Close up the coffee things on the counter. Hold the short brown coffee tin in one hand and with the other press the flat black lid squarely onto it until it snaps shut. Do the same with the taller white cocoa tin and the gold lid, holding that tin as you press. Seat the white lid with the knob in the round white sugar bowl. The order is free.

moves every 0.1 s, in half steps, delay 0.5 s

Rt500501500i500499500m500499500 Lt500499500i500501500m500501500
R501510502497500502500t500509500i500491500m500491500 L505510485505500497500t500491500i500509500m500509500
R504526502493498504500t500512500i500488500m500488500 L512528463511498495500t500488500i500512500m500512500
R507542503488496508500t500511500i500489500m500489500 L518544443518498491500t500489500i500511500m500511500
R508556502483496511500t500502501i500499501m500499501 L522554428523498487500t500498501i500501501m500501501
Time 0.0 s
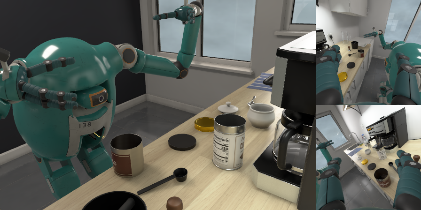C523 R450541388596508527522537410126t500425646i512574647m488574647e353598378 L516520509454508412411497546126t500575645i512426647m488426647e525586573

R510564501482496512500t500512502i500491502m500491502 L523558422524496486500t500487502i500509502m500509502
R510566501480496513500t500499499i500498499m500498499 L525560421524496486500t500500499i500502499m500502499
R512568500481496515500t500500499i500499499m500499499 L527562420524496486500t500500499i500501499m500501499
R514568496481496515500t500500499i500501499m500501499 L527560420526496488500t500499500i500501500m500501500
R513568494481498515500t500516501i500490501m500490501 L527560420527496487500t500483501i500511501m500511501
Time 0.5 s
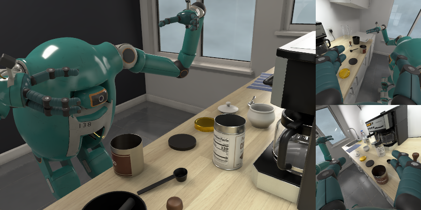C523 R452549388595515528522530407108t500437646i512562647m488562647e352600379 L519529498455521413411497545108t500563646i512438647m488438647e526584572

R513566494480498513500t500504500i500497500m500497500 L527560420526494488500t500497500i500503500m500503500
R514564496482498512500t500496499i500503499m500503499 L525560421526494488500t500505499i500497499m500497499
R516564495483500514500 L525562419527496487500
R512558500484500513500 L519560420527496487500t500506499
R505550508487500509500 L510556424529494486500
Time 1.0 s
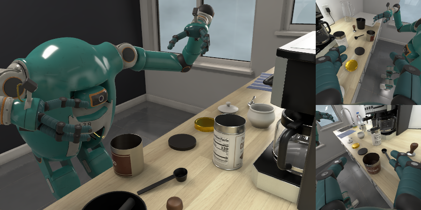C523 R455568388591532527523516404097t500443647i512557647m488557647e350602382 L526546477461547421410498543096t500556647i512443648m488443648e531574569

R501536516490500507500 L497552430531494485500
R497526521492500505500 L489550436533494485500
R495514515 L483546442532496486500
L478542445532496486500
L473540448532496486500
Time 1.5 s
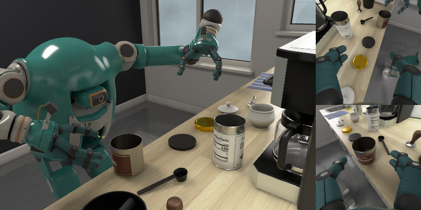C523 R458585388586546522523503403103t500440646i512560647m488560647e348603383 L531563455471571436408498539103t500561646i512441647m488441647e539564555

R500500500 L471538452533496488500
L468536454533496488500
L466536455533496488500e486472406
L466536455533496488500e481458409
L467534457531496489500e477450417
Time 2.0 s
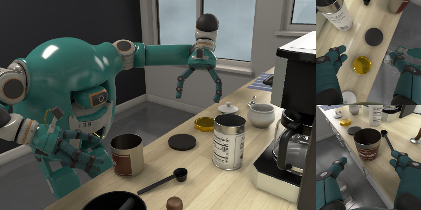C523 R457589391585549520523500403103t500439646i512560647m488560647e347603385 L526577439485592463406499535103t500561646i512441647m488441647e543559530

L471530464527496490500e474454428
L480520473519498492500e476470446
L489514483512498497500
hold
L500502500
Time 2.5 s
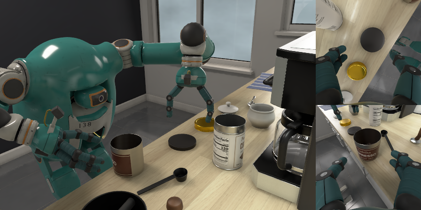C523 R457589391585549520523500403103t500439646i512560647m488560647e347603385 L518586428496599490405499532103t500561646i512441647m488441647e539551504

hold
Rt500501500i500499500m500499500 Lt500499500
R514508503t500504500i500498500m500498500 L497516499t500496500i500501500m500501500
R534518509t500508501i500495501m500495501 L496538501t500493501i500504501m500504501
R551526512t500503500i500498500m500498500 L494548502t500498500i500501500m500501500
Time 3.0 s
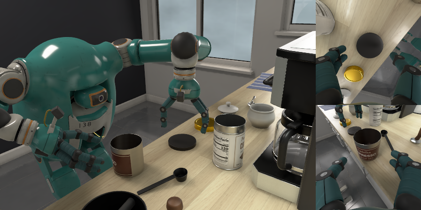C523 R457589391585549520523500403103t500439646i512560647m488560647e347603385 L515590425500600500405500530103t500561646i512441647m488441647e535547496

R558528512t500506501i500494501m500494501 L496540501t500496500i500504500m500504500
R554528513t500510500i500491501m500491501 L498534501t500494500i500505500m500505500
R547526510t500499500i500499500m500499500 L498530501t500503499i500499499m500499499
R532516508t500493499i500504499m500504499 L500520500
R512506504t500491499 L500508500
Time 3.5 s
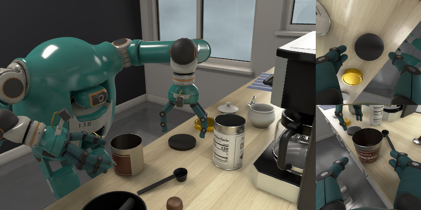C523 R465593393585549520523500403095t500445646i512557647m488557647e352605383 L514597425499600500405500530097t500556646i512443647m488443647e536550497

L500506500502500499500i500498500m500496500
Lt500501500
Rt500502500i500499500m500499500 Lt500499500i500502500m500501500
R502500499t500508500i500495500m500495500 Lt500494500i500506500m500506500
Rt500507500
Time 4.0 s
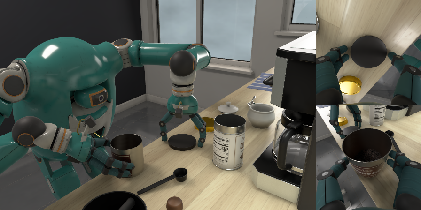C523 R474598395585549520523500403095t500443646i512556647m488556647e360608382 L514602425500600500405500530097t500558645i512443646m488445646e536553497

Rt500504500i500495500m500495500 Li500506500m500506500
Ri500495500m500495500 Li500506501m500507501
Ri500495500m500495500 Lt500499501i500507501m500507501
Rt500501500i500495500m500495500 Lt500498501m500507501
Rt500503500i500495500m500495500 Lt500497500i500506500
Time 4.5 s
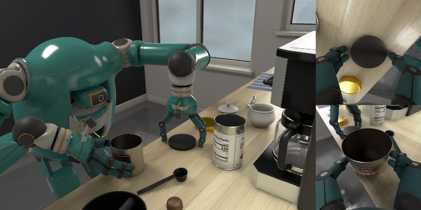C523 R474598395585549520523500403089t500448646i512553646m488553646e360608382 L514602425501600500405501530092t500555645i512445646m488446646e536553497

Rt500504500i500495500m500495500 Lm500506500
Rt500504500i500495500m500495500 Lt500497499i500505500
Rt500499500i500499500m500495500 Lt500502500i500501500
Rt500503500i500497500m500497500 Lt500500501i500502500m500502500
Rt500510500i500493500m500494500 Lt500493501i500507501m500506501
Rt500517499i500489499m500490499 Lt500486500i500511501m500510501
Ri500489499 Lt500484499i500513500m500513500
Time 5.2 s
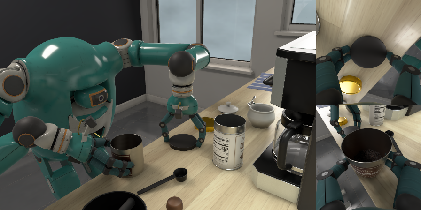C523 R474598395585549520523500403078t500450645i512546646m488545646e360608382 L514602425501600500405501530084t500551645i512451646m488450646e536553497

Rt500517499i500487499m500487499 Lt500487499i500514500m500514500
R500500500 Lt500487499i500515499m500515499
hold
Ri500487499 Lm500515500
hold
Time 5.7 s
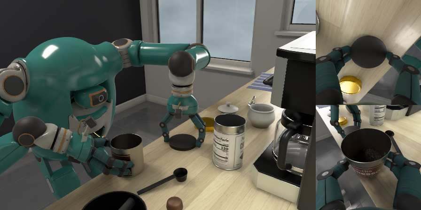C523 R474598395585549520523500403076t500452645i512545646m488544646e360608382 L514602425501600500405501530081t500549646i512451647m488451646e536553497

L498488501
L497464499t500485499i500512500m500513500
L493448493499490503500
L487450487499476503500
L483462482501468502500
L482472480502464499500
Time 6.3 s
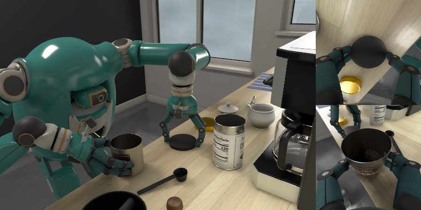C523 R474598395585549520523500403075t500452645i512545646m488544646e360608382 L514602425501600500405501530080t500550646i512453646m488452646e536553497

L481480482502462499500
L481480482500462500500e488480482
L481480482500462500500e487466484
L482480480500462500500e486464485
L481482479500462500500e485478484
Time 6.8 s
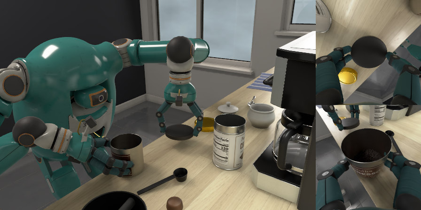C523 R474598395585549520523500403075t500452645i512545646m488544646e360608382 L511590421500600500400500508080t500550645i512453646m488453646e533547492

L480482480500464500500
L481484482501464502500
L482484483501462502500
L482486483500462500500
L481484482500462500500
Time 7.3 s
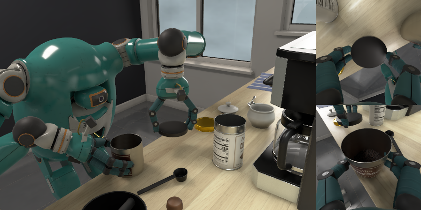C523 R474598395585549520523500403075t500452645i512545646m488544646e361608382 L506585417500600500403500475080t500550645i512453646m488453646e529540487

L481486482500464500500
L482488483500462500500
L482488483500462500500
L482488483500462500500
L480488484501464502500
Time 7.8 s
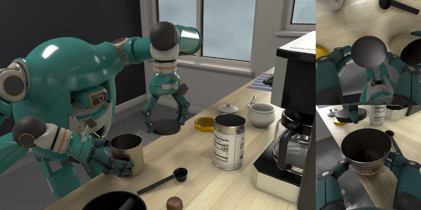C523 R474598395585549520523500403075t500452645i512545646m488544646e360608382 L500580411500600500420500440080t500550645i512453646m488453646e525537481

L480488484501464502500
L479490483500462500500
L476490482500462500500
L471492478500464500500
L465496475500466500500
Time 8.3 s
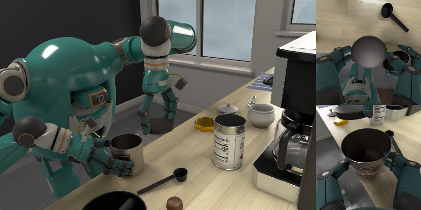C523 R474598395585549520523500403075t500452645i512545646m488544646e360608382 L495577407500600500446500416080t500550645i512453646m488453646e520534476

L459502474500474500500
L454508473500484500500
L449514474500492500500
L453514476
L467510483
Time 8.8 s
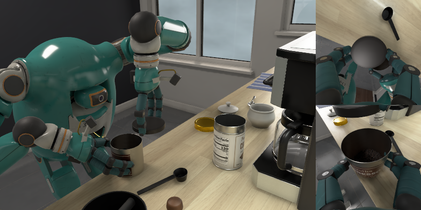C523 R474598395585549520523500403075t500452645i512545646m488544646e360608382 L488575401500600500478500402080t500550645i512453646m488453646e514531471

L487504494500500500500
hold
hold
hold
L501504504
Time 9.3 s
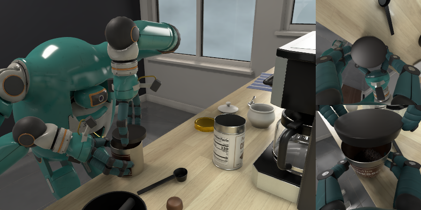C523 R474598395585549520523500403075t500452645i512545646m488544646e361608382 L476577395500600500486500401080t500550645i512453646m488453646e505532464

L502510506
L503512508
L501510509
hold
hold
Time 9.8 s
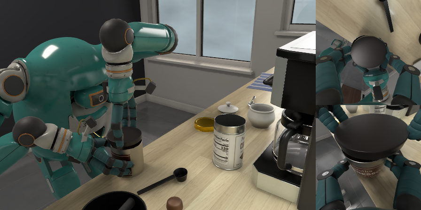C523 R474598395585549520523500403075t500452645i512545646m488544646e360608382 L475578395500600500486500401080t500550645i512453646m488453646e505532464

hold
L500502500
L500506500
L500510500
L500512500
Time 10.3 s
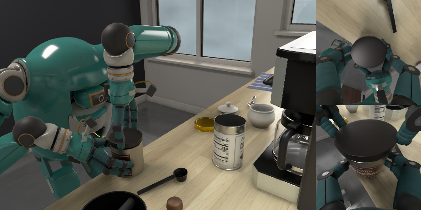C523 R474598395585549520523500403075t500452645i512545646m488544646e360608382 L476580397500600500486500401080t500550645i512453646m488453646e507533465

L500514500
L500512500
L500506500
hold
L500504500
hold
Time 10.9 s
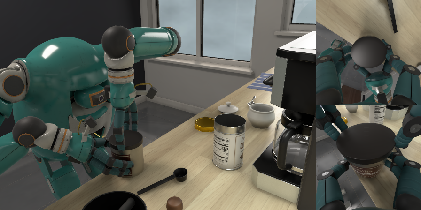C523 R474598395585549520523500403075t500452645i512545646m488544646e360608382 L476582397500600500486500401080t500550645i512453646m488453646e507535465

Lt500480499i500514499m500514499
L500508500t500469496i500522498m500522498
L500514500t500466495i500524497m500525497
L500518500t500464494i500527497m500527496
L500524500
L500528500
L500528500503500501500
L500528500
L500526500
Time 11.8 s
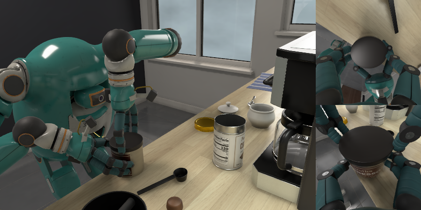C523 R474598395585549520523500403075t500452645i512545646m488544646e360608382 L476583397500600499486499401079t500550645i512454646m488453646e508535465

L500516500
L500506500
L500504500
hold
hold
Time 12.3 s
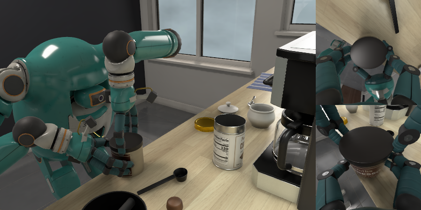C523 R474598395585549520523500403075t500452645i512545646m488544646e360608382 L476584397500600500486500401079t500550645i512454646m488453646e507536465

L500500500
L500496500
hold
hold
hold
Rt500512500i500490500m500490500 L500500500t500473497i500521498m500521499
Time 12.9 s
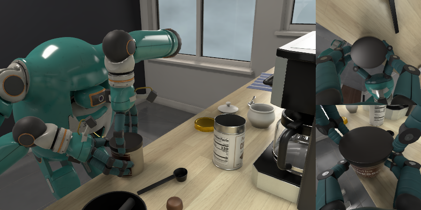C523 R474598395585549520523500403075t500452645i512545646m488544646e360608382 L476583397500600500486500401079t500549645i512454646m488453646e507535465

Rt500504500i500497500m500497500 L500502500t500491500i500507500m500507500
Rt500499500i500501500m500501500 Lt500501500i500499500m500499500
Rt500498500i500502500m500502500 Lt500502500i500498500m500498500
Rt500497500i500503500m500503500 Lt500503500i500497500m500497500
Rt500496500i500504500m500504500 L500502500t500503500i500496500m500496500
Rt500489500i500512500m500513500 Lt500512500i500488500m500489500
Ri500512500m500513500 Lt500509500
Rt500493500 Lt500506500m500493500
Rt500498500 Li500498500
Lt500499500
hold
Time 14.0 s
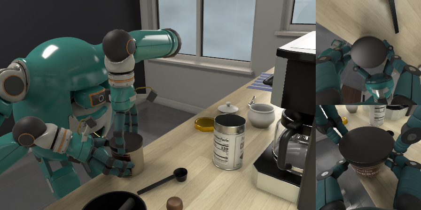C523 R474598395585549520523500403084t500447646i512549647m488548647e360608382 L476583397500600500486500401088t500554645i512449647m488449646e507535465

R492496498 L500492500
R468482492 L500470500
R445468489e458482501 L504452507500498500500
R429454487e450476504 L519448521500494500500
R436438490501494502500 L536458536500490500500
R460418500499486503500 L550482551500488500500
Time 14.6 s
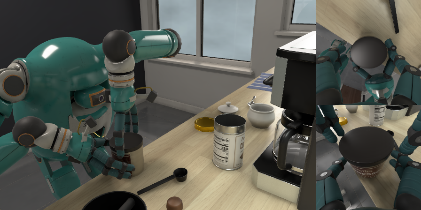C523 R474598395585549520523500403103t500439646i512560647m488559647e360608382 L476583397500600500486500401104t500561645i512440647m488440646e507535465

R487410509499480503500 L560508559500484500500
R510406512499478503500 L563516559500484500500
R533414510498476501500 L563516559503484501500
R562438503498476501500 L561516560503484501500
R585468494499480503500 L563516559500484500500
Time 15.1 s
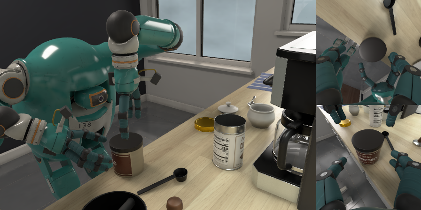C523 R458582392584549524528500404104t500439646i512560647m488560647e350599379 L483572404500600500493500400104t500561645i512440647m488440646e514530471

R597498487499486503500 L565516558500484500500
R597516484500490500500e595506492 L565516558503484501500
R597522484499492498500 L565516555503484501500
R599524483499492498500 L566518553500484500500
R601524482500492500500 L567518554500484500500
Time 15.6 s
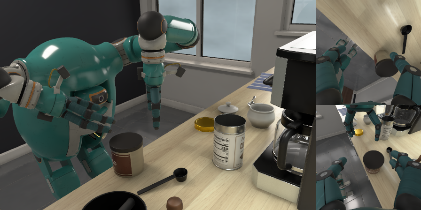C523 R470564394576552540547500412104t500439646i512560647m488560647e370582366 L500577420500600499508499400104t500561645i512440647m488440646e529533489

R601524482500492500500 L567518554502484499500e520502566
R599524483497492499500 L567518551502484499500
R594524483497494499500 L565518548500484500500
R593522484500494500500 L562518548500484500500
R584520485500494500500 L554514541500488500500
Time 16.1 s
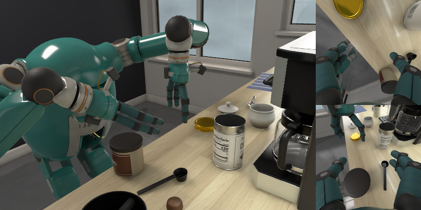C523 R497569390571552548556501417104t500439646i512560647m488560647e395583366 L518581435500600500523500403104t500561645i512440647m488440646e538536507

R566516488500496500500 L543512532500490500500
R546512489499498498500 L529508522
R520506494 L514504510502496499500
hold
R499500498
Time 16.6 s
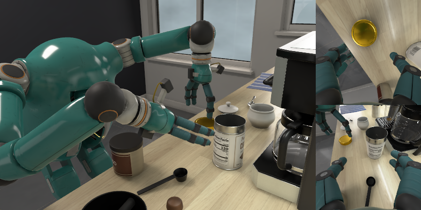C523 R520575386567553553562501421104t500439646i512560647m488560647e419578372 L534585447500600500536500407104t500561645i512440647m488440646e541538523

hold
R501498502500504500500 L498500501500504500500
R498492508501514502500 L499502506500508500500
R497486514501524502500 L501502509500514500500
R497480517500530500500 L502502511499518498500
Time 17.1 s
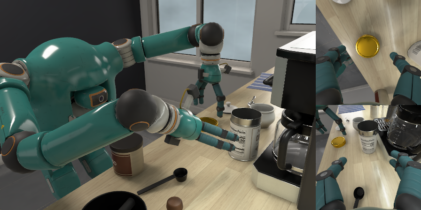C523 R528577385566553554563500423104t500439646i512560647m488560647e424576374 L539587451500600500540500408104t500561645i512440647m488440646e542538526

R496478519500534500500 L502500506499520498500
R495476522500536500500e480506492 L499500498500520500500
R497478521502536499500 L499498491500518500500
R499480520502536499500 L498498489500514500500
R497482521500536500500 L499496491500510500500
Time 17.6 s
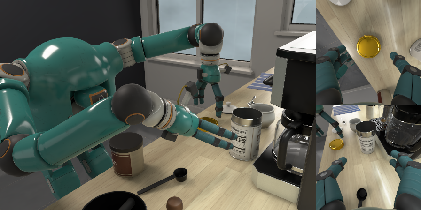C523 R528575386572553545553500415104t500439646i512560647m488560647e420578372 L539587453500600500533500406104t500561645i512440647m488440646e542539528

R498488523500536500500
R501492523502536499500
R502494525502536499500
R502500525502536499500
R501504523501538502500
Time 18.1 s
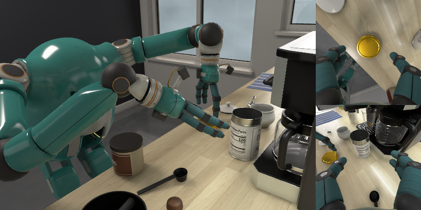C523 R527569391583553518521500402104t500439646i512560647m488560647e417577370 L539587451500600500517500402104t500561645i512440647m488440646e542539526

R503506522501538502500
R504506524500536500500
R505508526502534499500
R505510526502534499500e546482530
R504510521500532500500e540470524
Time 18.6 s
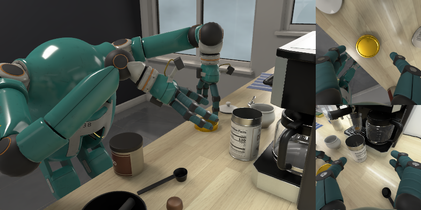C523 R527568397584552489487500401104t500439646i512560647m488560647e424576374 L539587451500600500516500401104t500561645i512440647m488440646e542539526

R503506515500526500500e532470520
R502504511500518500500e522480515
hold
hold
hold
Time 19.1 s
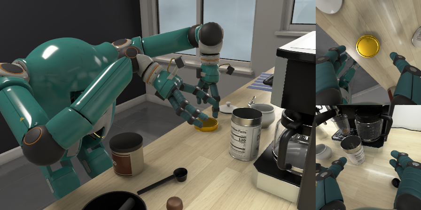C523 R528569403576552462455500411104t500439646i512560647m488560647e436573381 L539587451500600500516500401104t500561645i512440647m488440646e542539526

hold
L497528502t500499500i500501500m500502500
L493554504t500494501i500504501m500506501
R500502500 L495558503t500497500i500503500m500503500
L497546502t500495501i500504501m500505501
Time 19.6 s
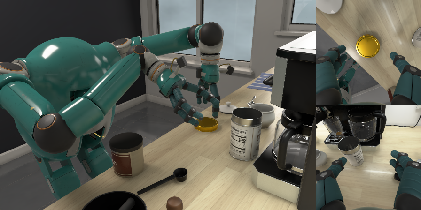C523 R528570404572552453445500416104t500439646i512560647m488560647e439570383 L539587451500600500516500401104t500561645i512440647m488440646e542539526

L497536502t500501500i500500499m500499500
L498530501
L500518500
hold
hold
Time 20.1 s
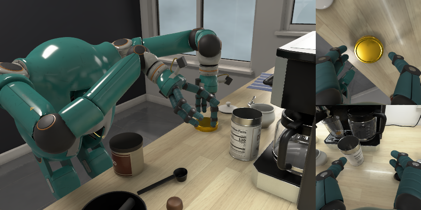C523 R528570404572552454446500416104t500439646i512560647m488560647e439570383 L537599452500600500516500401095t500556646i512444647m488445647e542544527

Lt500496499i500505500m500504500
Lt500495499i500506500m500505500
Lt500496500i500506501m500505500
Lt500497500i500506500m500505500
Li500506500m500505500
Lt500498500m500505500
Lt500497500i500506500m500505500
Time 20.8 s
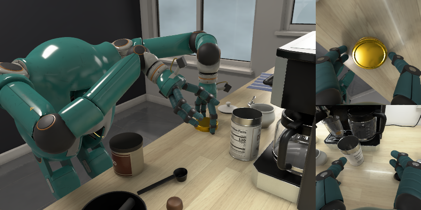C523 R528570404572552454446500416104t500439646i512560647m488560647e439570383 L537602452500600500516500401092t500555645i512446646m488445646e543546527

Lt500497500i500506500m500505500
Lt500496500i500506500m500505500
Lt500498500i500502500m500502500
Lt500492500i500506500m500506500
Lt500486500i500510500m500510500
Lt500484500i500512500m500512500
Lt500483499i500514499m500514499
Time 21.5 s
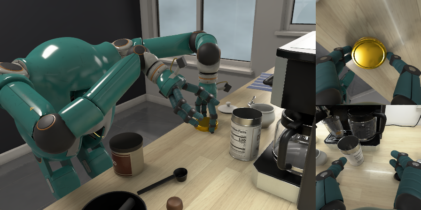C523 R528570404572552454446500416104t500439646i512560647m488560647e439570383 L537602452500600500516500401079t500551645i512455646m488454646e543546527

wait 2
L500476500
L503450498
L515436497500504500500e496470498
R502500503 L529434497500510500500e495468496
R515508519e513486508 L548426497500516500500
R529516536e523474516 L562422495500518500500
R539524548e533466524 L564426496500518500500
R542526553e537462531 L560430496499518498500
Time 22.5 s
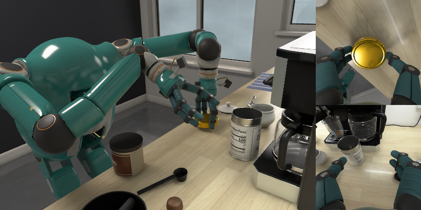C523 R528570404572552454446500416104t500439646i512560647m488560647e439570383 L538595452500600500516500401078t500550645i512456646m488454646e542542527

R536522543501500502500e530464528 L549444499499516498500
R526514533e522470522 L535458499499512498500e492476484
R514508517e510484512 L518478498e495482492
R503504505 L506494498
hold
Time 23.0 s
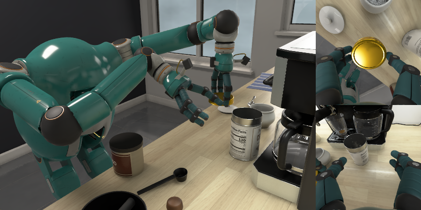C523 R536575414572552453445500416104t500439646i512560647m488560647e446563388 L554573451500600500499500400078t500550645i512456646m488454646e541534522

L500502500
R503500498t500504500i500496500m500496500
R520514487t500505500i500497500m500497500e499486498
R536528474t500503500i500497500m500497500e502484499
R546534465t500504501i500496501m500497501
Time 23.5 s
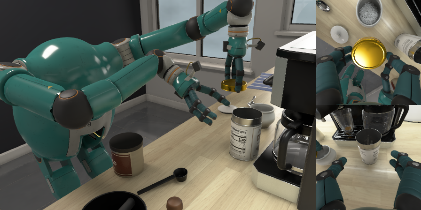C523 R540577419571552453445500416104t500439646i512560647m488560647e449559392 L559567450500600500494500400078t500550645i512456646m488454646e539531520

R549538465t500500499i500499500m500499500
R544532469t500502500i500496500m500496500
R536528474t500498500i500501500m500501500
R522516486t500499500m500501500
Ri500502500
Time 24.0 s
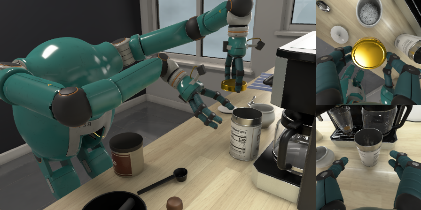C523 R547582414571553453445500416096t500443646i512556647m488556647e449558392 L559568450500600500494500400078t500550645i512456646m488454646e539531520

hold
hold
Rt500505500i500496500m500497500
Rt500506500m500496500
Ri500495500m500496500
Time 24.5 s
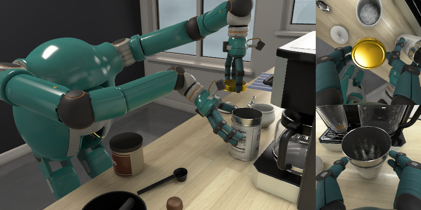C523 R554588408571553453445500416096t500443646i512556647m488555647e450561394 L559567450500600500494500400078t500550645i512456646m488454646e539531520

Ri500495500m500496500
Ri500495500m500496500
Rt500501500i500495500m500496500
Rt500502500i500495500m500496500
Rt500503500i500495500m500495500
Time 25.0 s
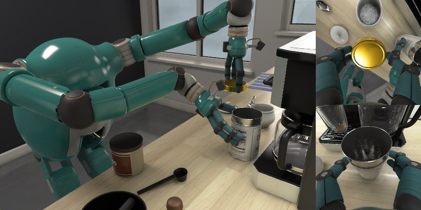C523 R554588408571552453445500416087t500448646i512552647m488552647e450561394 L559567450500600500494500400078t500550645i512456646m488454646e539531520

Rt500504500i500495500m500495500
Rt500504500i500499500m500495500
Ri500501500m500495500
Rt500499500m500495500
Rt500502500i500497500m500498500
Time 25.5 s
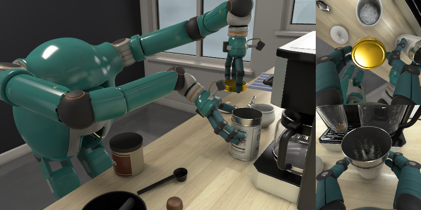C523 R554588408571552453445500416079t500450645i512546647m488547647e450561394 L559567450500600500494500400078t500550645i512456646m488454646e539531520

Rt500508500i500492500m500494500
Rt500515499i500488499m500490499
Rt500515499i500489499m500489499
Rt500516499i500487499m500487499
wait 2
R495492511e500484500 L503494479500508500500
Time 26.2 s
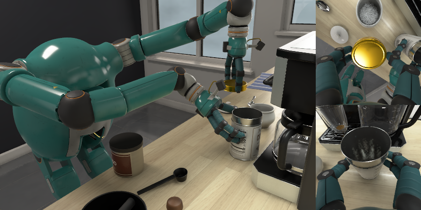C523 R554588408571552453445500416072t500454646i512543647m488542647e450561394 L559567450500600500494500400078t500550645i512456646m488454646e539531520

R490486525500498500500e503470501 L507488457500518500500
R487486542500496500500e502476503 L506484441500524500500
R485494550500494500500e507492510 L503486436500524500500
R486494552500494500500e508496512 L494490437499520498500
R490500543500496500500 L485502445499514498500
R494508528 L478508452
R496512512 L473512458500502500500
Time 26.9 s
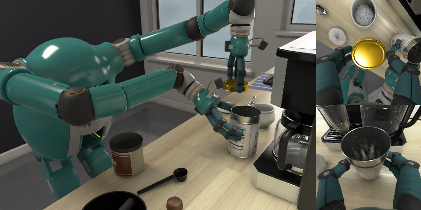C523 R553586412572552454446500416071t500454646i512543647m488541647e451557395 L560566444500600500485500401078t500550645i512456646m488454646e537530511

R498510504500498500500 L471514464
L475512469
L486506483
L497502495
hold
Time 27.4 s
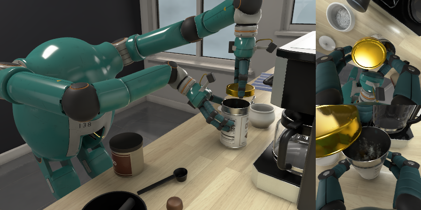C523 R550588423573552457449500414071t500454646i512543647m488541647e453558397 L556565428500600500472500404078t500550645i512456646m488454646e532530496

hold
L498508497
L498514494
L498512494
hold
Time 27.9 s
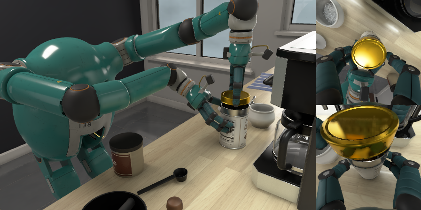C523 R550588423574552458450500413071t500454646i512543647m488541647e452558397 L552567424500600500472500404078t500550645i512456646m488454646e530530492

hold
hold
L501500502
L501502502
L501506502
L500510500
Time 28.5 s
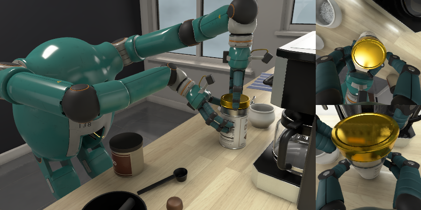C523 R550588423574552458450500413071t500454646i512543647m488541647e452558397 L552569423500600500472500404078t500550645i512456646m488454646e530531492

L500516500
L500518500
L500516500
L500512500
hold
hold
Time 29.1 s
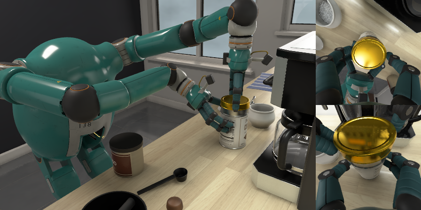C523 R550588423574552458450500413071t500454646i512543647m488541647e452558397 L552572423500600500472500404078t500550645i512456646m488454646e531532493

hold
L500508500t500474497i500519498m500519498
L500512500t500466495i500525497m500525497
L500518500t500465494i500526496m500526496
L501524502i500527496m500527496
L501528502
L503530501
L503530501
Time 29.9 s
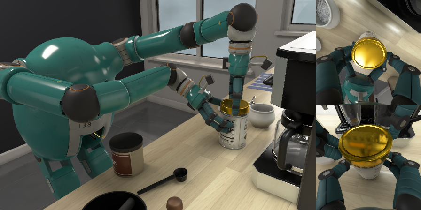C523 R550588423574552458450500413071t500454646i512543647m488542647e452558397 L552574423500600500472500404077t500550645i512456646m488455646e532534493

L503528501
L503518501
L503506501
L501506502
hold
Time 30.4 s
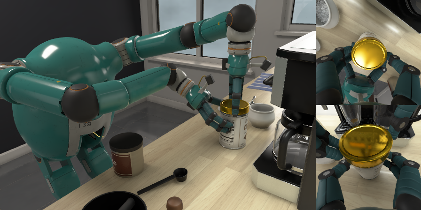C523 R550588423574552457450500413071t500454646i512543647m488542647e452558397 L552574423500600499472499404076t500549645i512456646m488455646e532534494

hold
L502512499
L502516499
L500522500
L502530499
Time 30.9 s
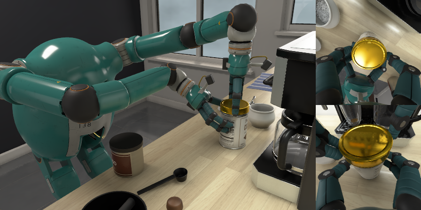C523 R550588423574552458450500413071t500454646i512543647m488542647e452558397 L552574423500600500472500404076t500549645i512457646m488455646e532534493

L502536499
L503538501
hold
hold
L502520499
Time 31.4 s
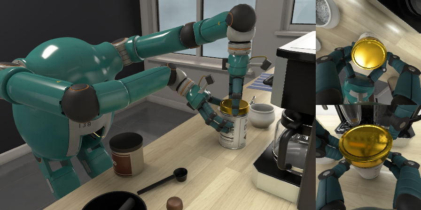C523 R550588423574552458450500413071t500454646i512543647m488542647e452558397 L552574423501600500472500404076t500549645i512456646m488455646e532534493

L500506500
L500506500
L501506502
hold
L500506500
hold
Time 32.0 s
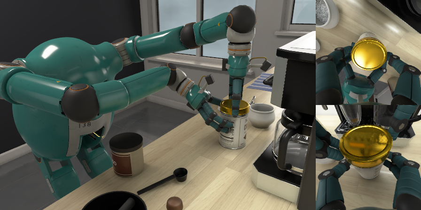C523 R550588423574552458450500413071t500454646i512543647m488542647e452558397 L552575423500600500472500404076t500549645i512457646m488455646e532534493

L500500500
L500494500
L500494500
hold
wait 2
Rt500512499i500490499m500491499 L500500500t500473497i500521498m500521498
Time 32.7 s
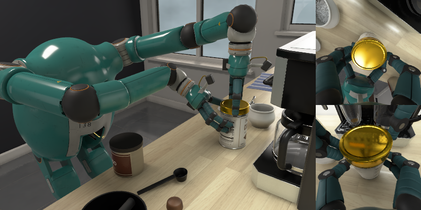C523 R550588423574552458450500413071t500454646i512543647m488542647e452558397 L552574423500600500472500404076t500549645i512456646m488455646e532534493

Rt500504500i500497500m500497500 Lt500491500i500507500m500507500
Rt500499500i500501500m500501500 L500500500t500501500i500499500m500499500
R500502500t500498500i500502500m500502500 Lt500502500i500498500m500498500
Rt500497500i500503500m500503500 Lt500503500i500497500m500497500
R500502500t500496500i500504500m500504500 Lt500503500i500496500m500496500
Rt500489500i500512500m500514500 Lt500511500i500487500m500489500
R497500502t500488500i500514500m500515500 L500500500i500487500m500488500
R481488510 L500484500t500506500m500491500
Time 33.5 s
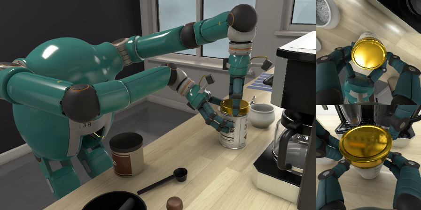C523 R550588423574552458450500413074t500453646i512544647m488543647e452558397 L552574423500600500472500404080t500551645i512455646m488454646e532534493

R463476520 L500466500
R449466529 L498456501
R443464533 L498456501
R452468529 L500462500
R464476521e499474498 L500472500
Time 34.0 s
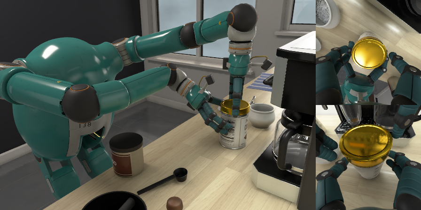C523 R550588423574553458450500413098t500441646i512557647m488556647e452557396 L552573423500600500472500404102t500561645i512442647m488442647e531533493

R481488510e500478500 L500484500
hold
hold
hold
R488492500501500502500 L505502523502496492500t500493500i500505500m500504500
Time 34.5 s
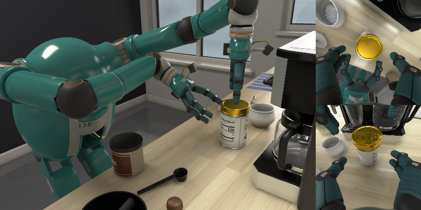C523 R537579431574552458450500413104t500439646i512560647m488559647e451552394 L552562423500600500472500404104t500561645i512440646m488440647e528528490

R474482500502500503500 L507504548502490482500t500485500i500513500m500512500e533488569
R463474498503500505500e493492493 L510506570503486476500t500487500i500513500m500512500e533478591
R456470498503500508500e483466482 L510508580506486472500i500513500m500512500
R449472495504500509500e477444479 L509514583507486471500t500497500i500513500m500512500
R446464495505500508500 L510516584509486470500t500498500i500513500m500512500
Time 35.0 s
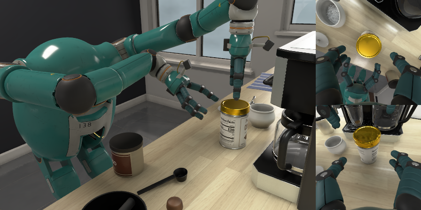C523 R535578432574553458450500413104t500439646i512560647m488559647e450550394 L552561423501600500472501404104t500561645i512440646m488440647e529527492

R447466496505500508500 L508526585511486469500t500495500i500512500m500512500
R450468497504500509500e478464485 L506538585512486471500t500492500i500512500m500512500
R456472495503502508500e476448489 L503546584512488471500t500491500i500511500m500512500
R462476496503502505500e477458491 L500552584513488472500t500488500i500505500m500505500e502502551
R470480498503500505500e483474492 L498554578514490474500t500488500i500504500m500505500e499494542
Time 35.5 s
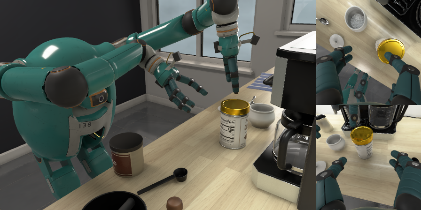C523 R522569431570559460450500413104t500439646i512560647m488559647e445541389 L556564446529596507488511401070t500547645i512461646m488459647e536523516

R478484500e487480494 L498554570512490475500t500492500i500500501m500501500
R487494499502500503500e493486500 L500546558511492481500t500494499i500508499m500508499
L501532542508494487500t500497500i500501500m500502500
L500518522506498494500t500493499i500505499m500505499
Lt500485496i500509497m500510497
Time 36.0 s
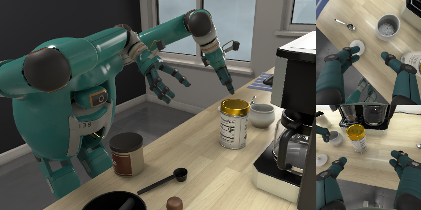C523 R511562430567564461450500414104t500439646i512560647m488559647e439531385 L558574467550584520502521402046t500535645i512473646m488472647e538524532

Lt500499500i500498500m500499500
L500500500m500496501
L501502502t500505503i500497502m500497502
L508516504t500500501i500500501m500500501
L514530507
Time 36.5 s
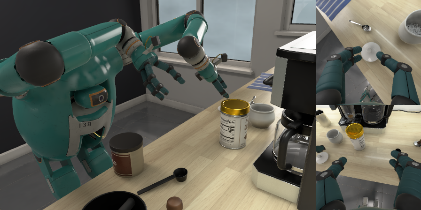C523 R508561430566565462450500413104t500439646i512560647m488559647e438530385 L558583479560575528510527404031t500525645i512478646m488477646e538526535

L521538510t500499500
L521538510
L520536508499500498500
L515532509
L509518506
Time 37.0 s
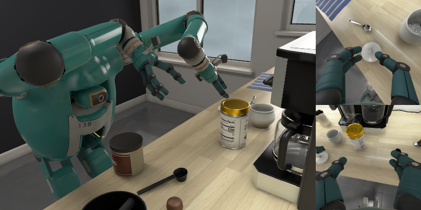C523 R508561430566565462450500413104t500439646i512560647m488559647e438530385 L559586479560575528510528404029t500524645i512478647m488478647e539528536

hold
hold
L499500498
Lt500496500i500504500m500504500
Lt500495500i500505500m500505500
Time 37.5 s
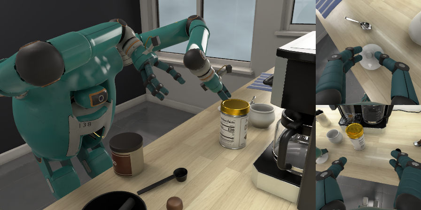C523 R508561430566565462450500413104t500439646i512560647m488559647e438530385 L564595482560575528510528404028t500523645i512478647m488478647e540532538

Lt500495500i500505500m500505500
Lt500495500i500505500m500505500
Lt500495500i500505500m500505500
Lt500495500i500505500m500505500
Lt500500499i500505500m500501500
Lt500501500i500505500
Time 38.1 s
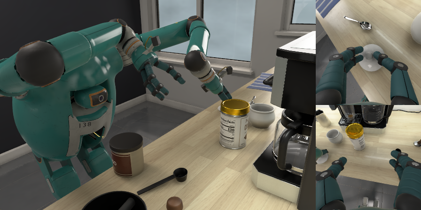C523 R508561430566565462450500413104t500439646i512560647m488559647e438530385 L564595482560575528510527404020t500519645i512482647m488482647e540532538

Li500505500m500500499
Li500506500
Li500506500
Lt500495498i500502499m500504499
Lt500492497i500503498m500507498
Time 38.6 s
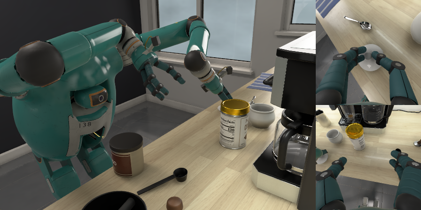C523 R508561430566565462450500413104t500439646i512560647m488559647e438530385 L564595482560575528510527404014t500517646i512489647m488484647e540532538

Lt500489496i500504497m500509497
Lm500509497
Lm500510497
hold
Lm500511496
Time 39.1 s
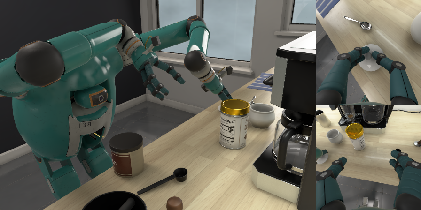C523 R508561430566565462450500413104t500439646i512560647m488559647e438530385 L564595482560575528510527404008t500515645i512496646m488485647e540532538

hold
L500496500
L500474500
L499452496
L500442478500508500500
R500500500 L504442459500516500500
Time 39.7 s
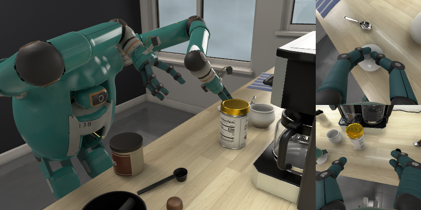C523 R508561430566565462450500413104t500439646i512560647m488559647e438530385 L564595482560575528510527404006t500514645i512498644m488484647e540532538

L510446438500524500500
L512450427500530500500e494476468
L509460437500526500500
L506470455499520498500
L503484476499512498500
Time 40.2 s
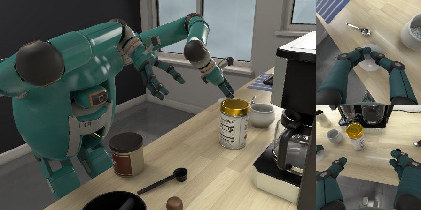C523 R508561430566565462450500413104t500439646i512560647m488559647e438530385 L565582475562575523502527404006t500514645i512498644m488484647e539528537

L502496492
hold
hold
L519500485
L540498469
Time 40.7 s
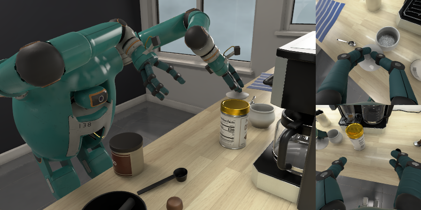C523 R508561430566565462450500413104t500439646i512560647m488559647e438530385 L566574463566575512485528405006t500514645i512498644m488484647e538524531

L549498458
L551498454
L549500458
L542502465
L526510478t500493498i500501500m500512496
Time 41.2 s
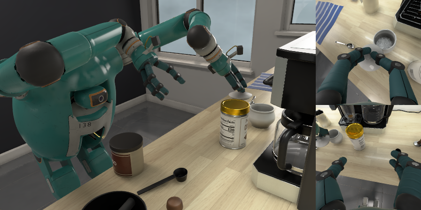C523 R508561430566565462450500413104t500439646i512560647m488559647e438530385 L571574459566575511485528405006t500514645i512498644m488484647e538524528

L511520491
L503522498
L500520500
L499518498
L500516500
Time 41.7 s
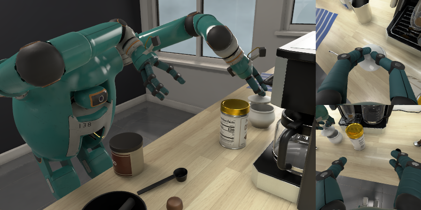C523 R509561430566565462450500413104t500439646i512560647m488559647e438530385 L582574449565575512485528405006t500514645i512499644m488484647e538527518

L500510500
hold
hold
Lt500494498m500508498
L499502503t500498499m500503499
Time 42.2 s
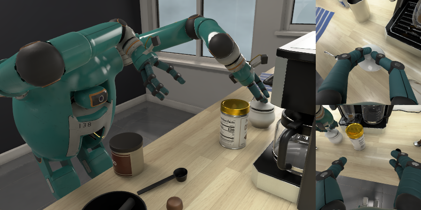C523 R508561430566565462450500413104t500439646i512560647m488559647e438530385 L583580448566574511485528405006t500515646i512499644m488485647e539529517

L499500503t500501500i500499500m500499500
Lt500502500i500497500m500498500
Lt500503500i500496500m500497500
L498498501t500504500i500495501m500496500
L488480503t500512499i500480502m500488500
L476460504t500515499i500478502m500488500
L464446504t500511499i500481502m500493500e489466509
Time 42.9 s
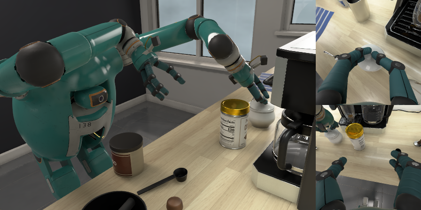C523 R509561430566565462450500413104t500439646i512560647m488559647e438530385 L582580449566575511485528405009t500517646i512498644m488484647e539529517

L456442505t500502500i500489501m500497500
L445434507
L438432507
L447442506
L460456505501500502500i500499500
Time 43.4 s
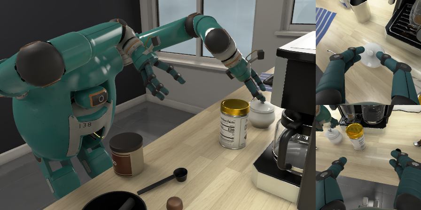C523 R509561430566565462450500413104t500439646i512560647m488559647e438530385 L578572450566574511485528405040t500532645i512477646m488472647e537525519

L481478503
hold
L500502500
L500500500
L502502499t500496500i500504500m500505500
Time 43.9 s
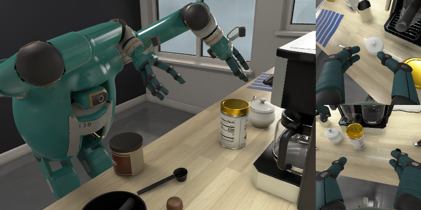C523 R508561430566565462450500413104t500439646i512560647m488559647e438530385 L564557452566574511485528405040t500529646i512473647m488472647e534517520

L518518495t500497499i500502499m500503499
L536538493t500494499i500505499m500505499
L551554490t500499500i500501500m500501500
L557558489t500496500i500502500m500503500
L549554491t500499501i500501501m500501501
L537546495t500498500i500501500m500502500
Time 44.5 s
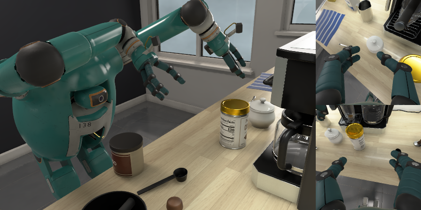C523 R508561430566565462450500413104t500439646i512560647m488559647e438530385 L564557451566575512485528405036t500527645i512474646m488475647e534518520

L528538496t500501500m500500501
L524536496m500499500
L521534496499500498500m500499500
L518532498
L511520498
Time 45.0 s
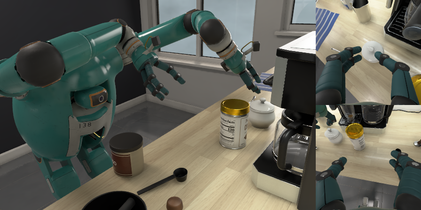C523 R509561430566565462450500413104t500439646i512560647m488559647e438530385 L577571449565575512485528405030t500523645i512477646m488477647e537525518

hold
hold
hold
Lt500496501i500504501m500505500
L500498500
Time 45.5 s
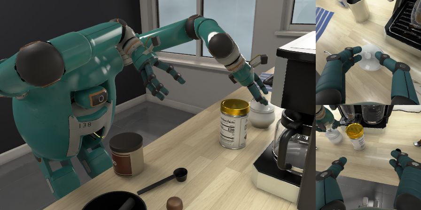C523 R509561430566565462450500413104t500439646i512560647m488559647e438530385 L583580448566575511485528405031t500524645i512477646m488477647e539530516

L499498498t500495500i500504500m500505500
L499498498t500494500i500506500m500506500
Lt500494500i500506500m500505500
Lt500494500i500505500m500506500
Lt500494500i500506500m500501500
Lt500499499i500506499
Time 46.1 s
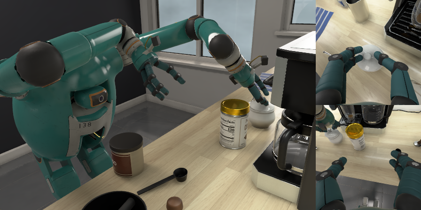C523 R509561430566565462450500413104t500439646i512560647m488559647e438530385 L582580448566575511485528405023t500521646i512480647m488481647e538530516

Li500506500
Lt500500499i500505500m500501499
Li500505500
Li500501500m500503499
Lt500495498i500502498m500506498
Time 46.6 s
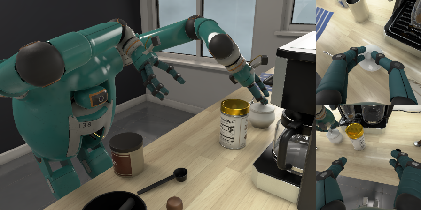C523 R508561430566565462450500413104t500439646i512560647m488559647e438530385 L582579448566575511485528405012t500515646i512488647m488483648e538530516

Lt500491497i500504498m500509498
Lt500490496i500505497m500509497
Lm500509497
Lt500494497i500502499m500508497
Lt500498500i500499501m500503500
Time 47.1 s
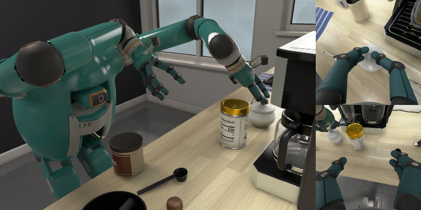C523 R509561430566565462450500413104t500439646i512560647m488559647e438530385 L582579448566575511485528405009t500514645i512494646m488484647e538530516

L500498500t500501500i500497501m500499500
Lt500503500i500495501m500498500
Lt500504500i500494501m500497500
Lt500505500i500494501m500496500
L498498501t500512500i500482501m500490499
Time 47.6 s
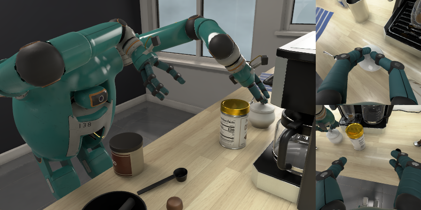C523 R509561430566565462450500413104t500439646i512560647m488559647e438530385 L582579448566575511485528405006t500513645i512498644m488483647e538530516

L487480502t500512500i500481501e493484504
L475460502i500484501m500494499e491470504
L464446504e490468507
L456440505e490470507
L445434507e489468512
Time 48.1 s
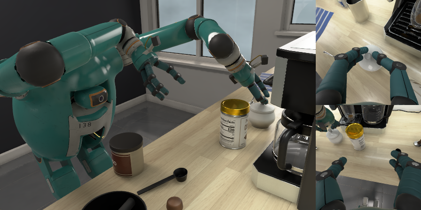C523 R509561430566565462450500413104t500439646i512560647m488559647e438530385 L582579448566575511485528405020t500520645i512488646m488478647e538529516

L439432509i500499500
L447440506501500502500
L460456505
L481480503
L494494502
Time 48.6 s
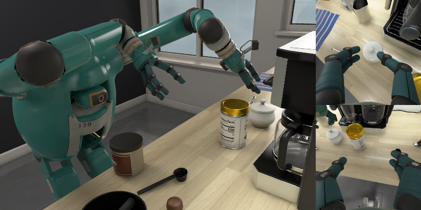C523 R509561430566565462450500413104t500439646i512560647m488559647e438530385 L572565449566574511485528405040t500529645i512473647m488472647e536521518

L500500500
hold
hold
hold
hold
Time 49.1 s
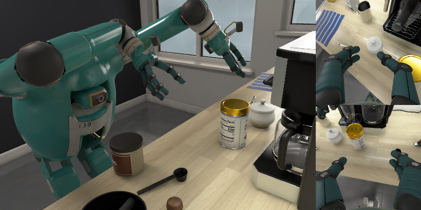C523 R509561430566565462450500413104t500439646i512560647m488559647e438530385 L563555451566575511485528405040t500529645i512472647m488472647e534516519

hold
hold
hold
hold
hold
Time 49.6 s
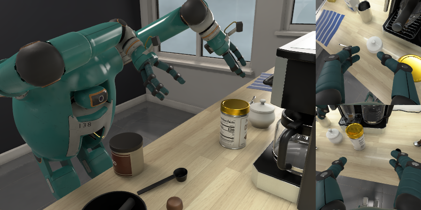C523 R509561430566565462450500413104t500439646i512560647m488559647e438530385 L563555450566575512485528405040t500529645i512472647m488472647e534516519

hold
hold
hold
hold
hold
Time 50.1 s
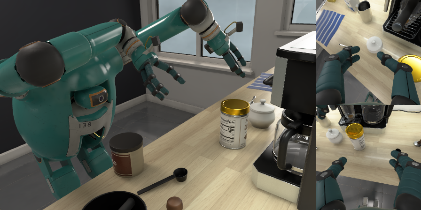C523 R509561430566565462450500413104t500439646i512560647m488559647e438530385 L563555450566575512485528405040t500529645i512472647m488472647e534516519

done
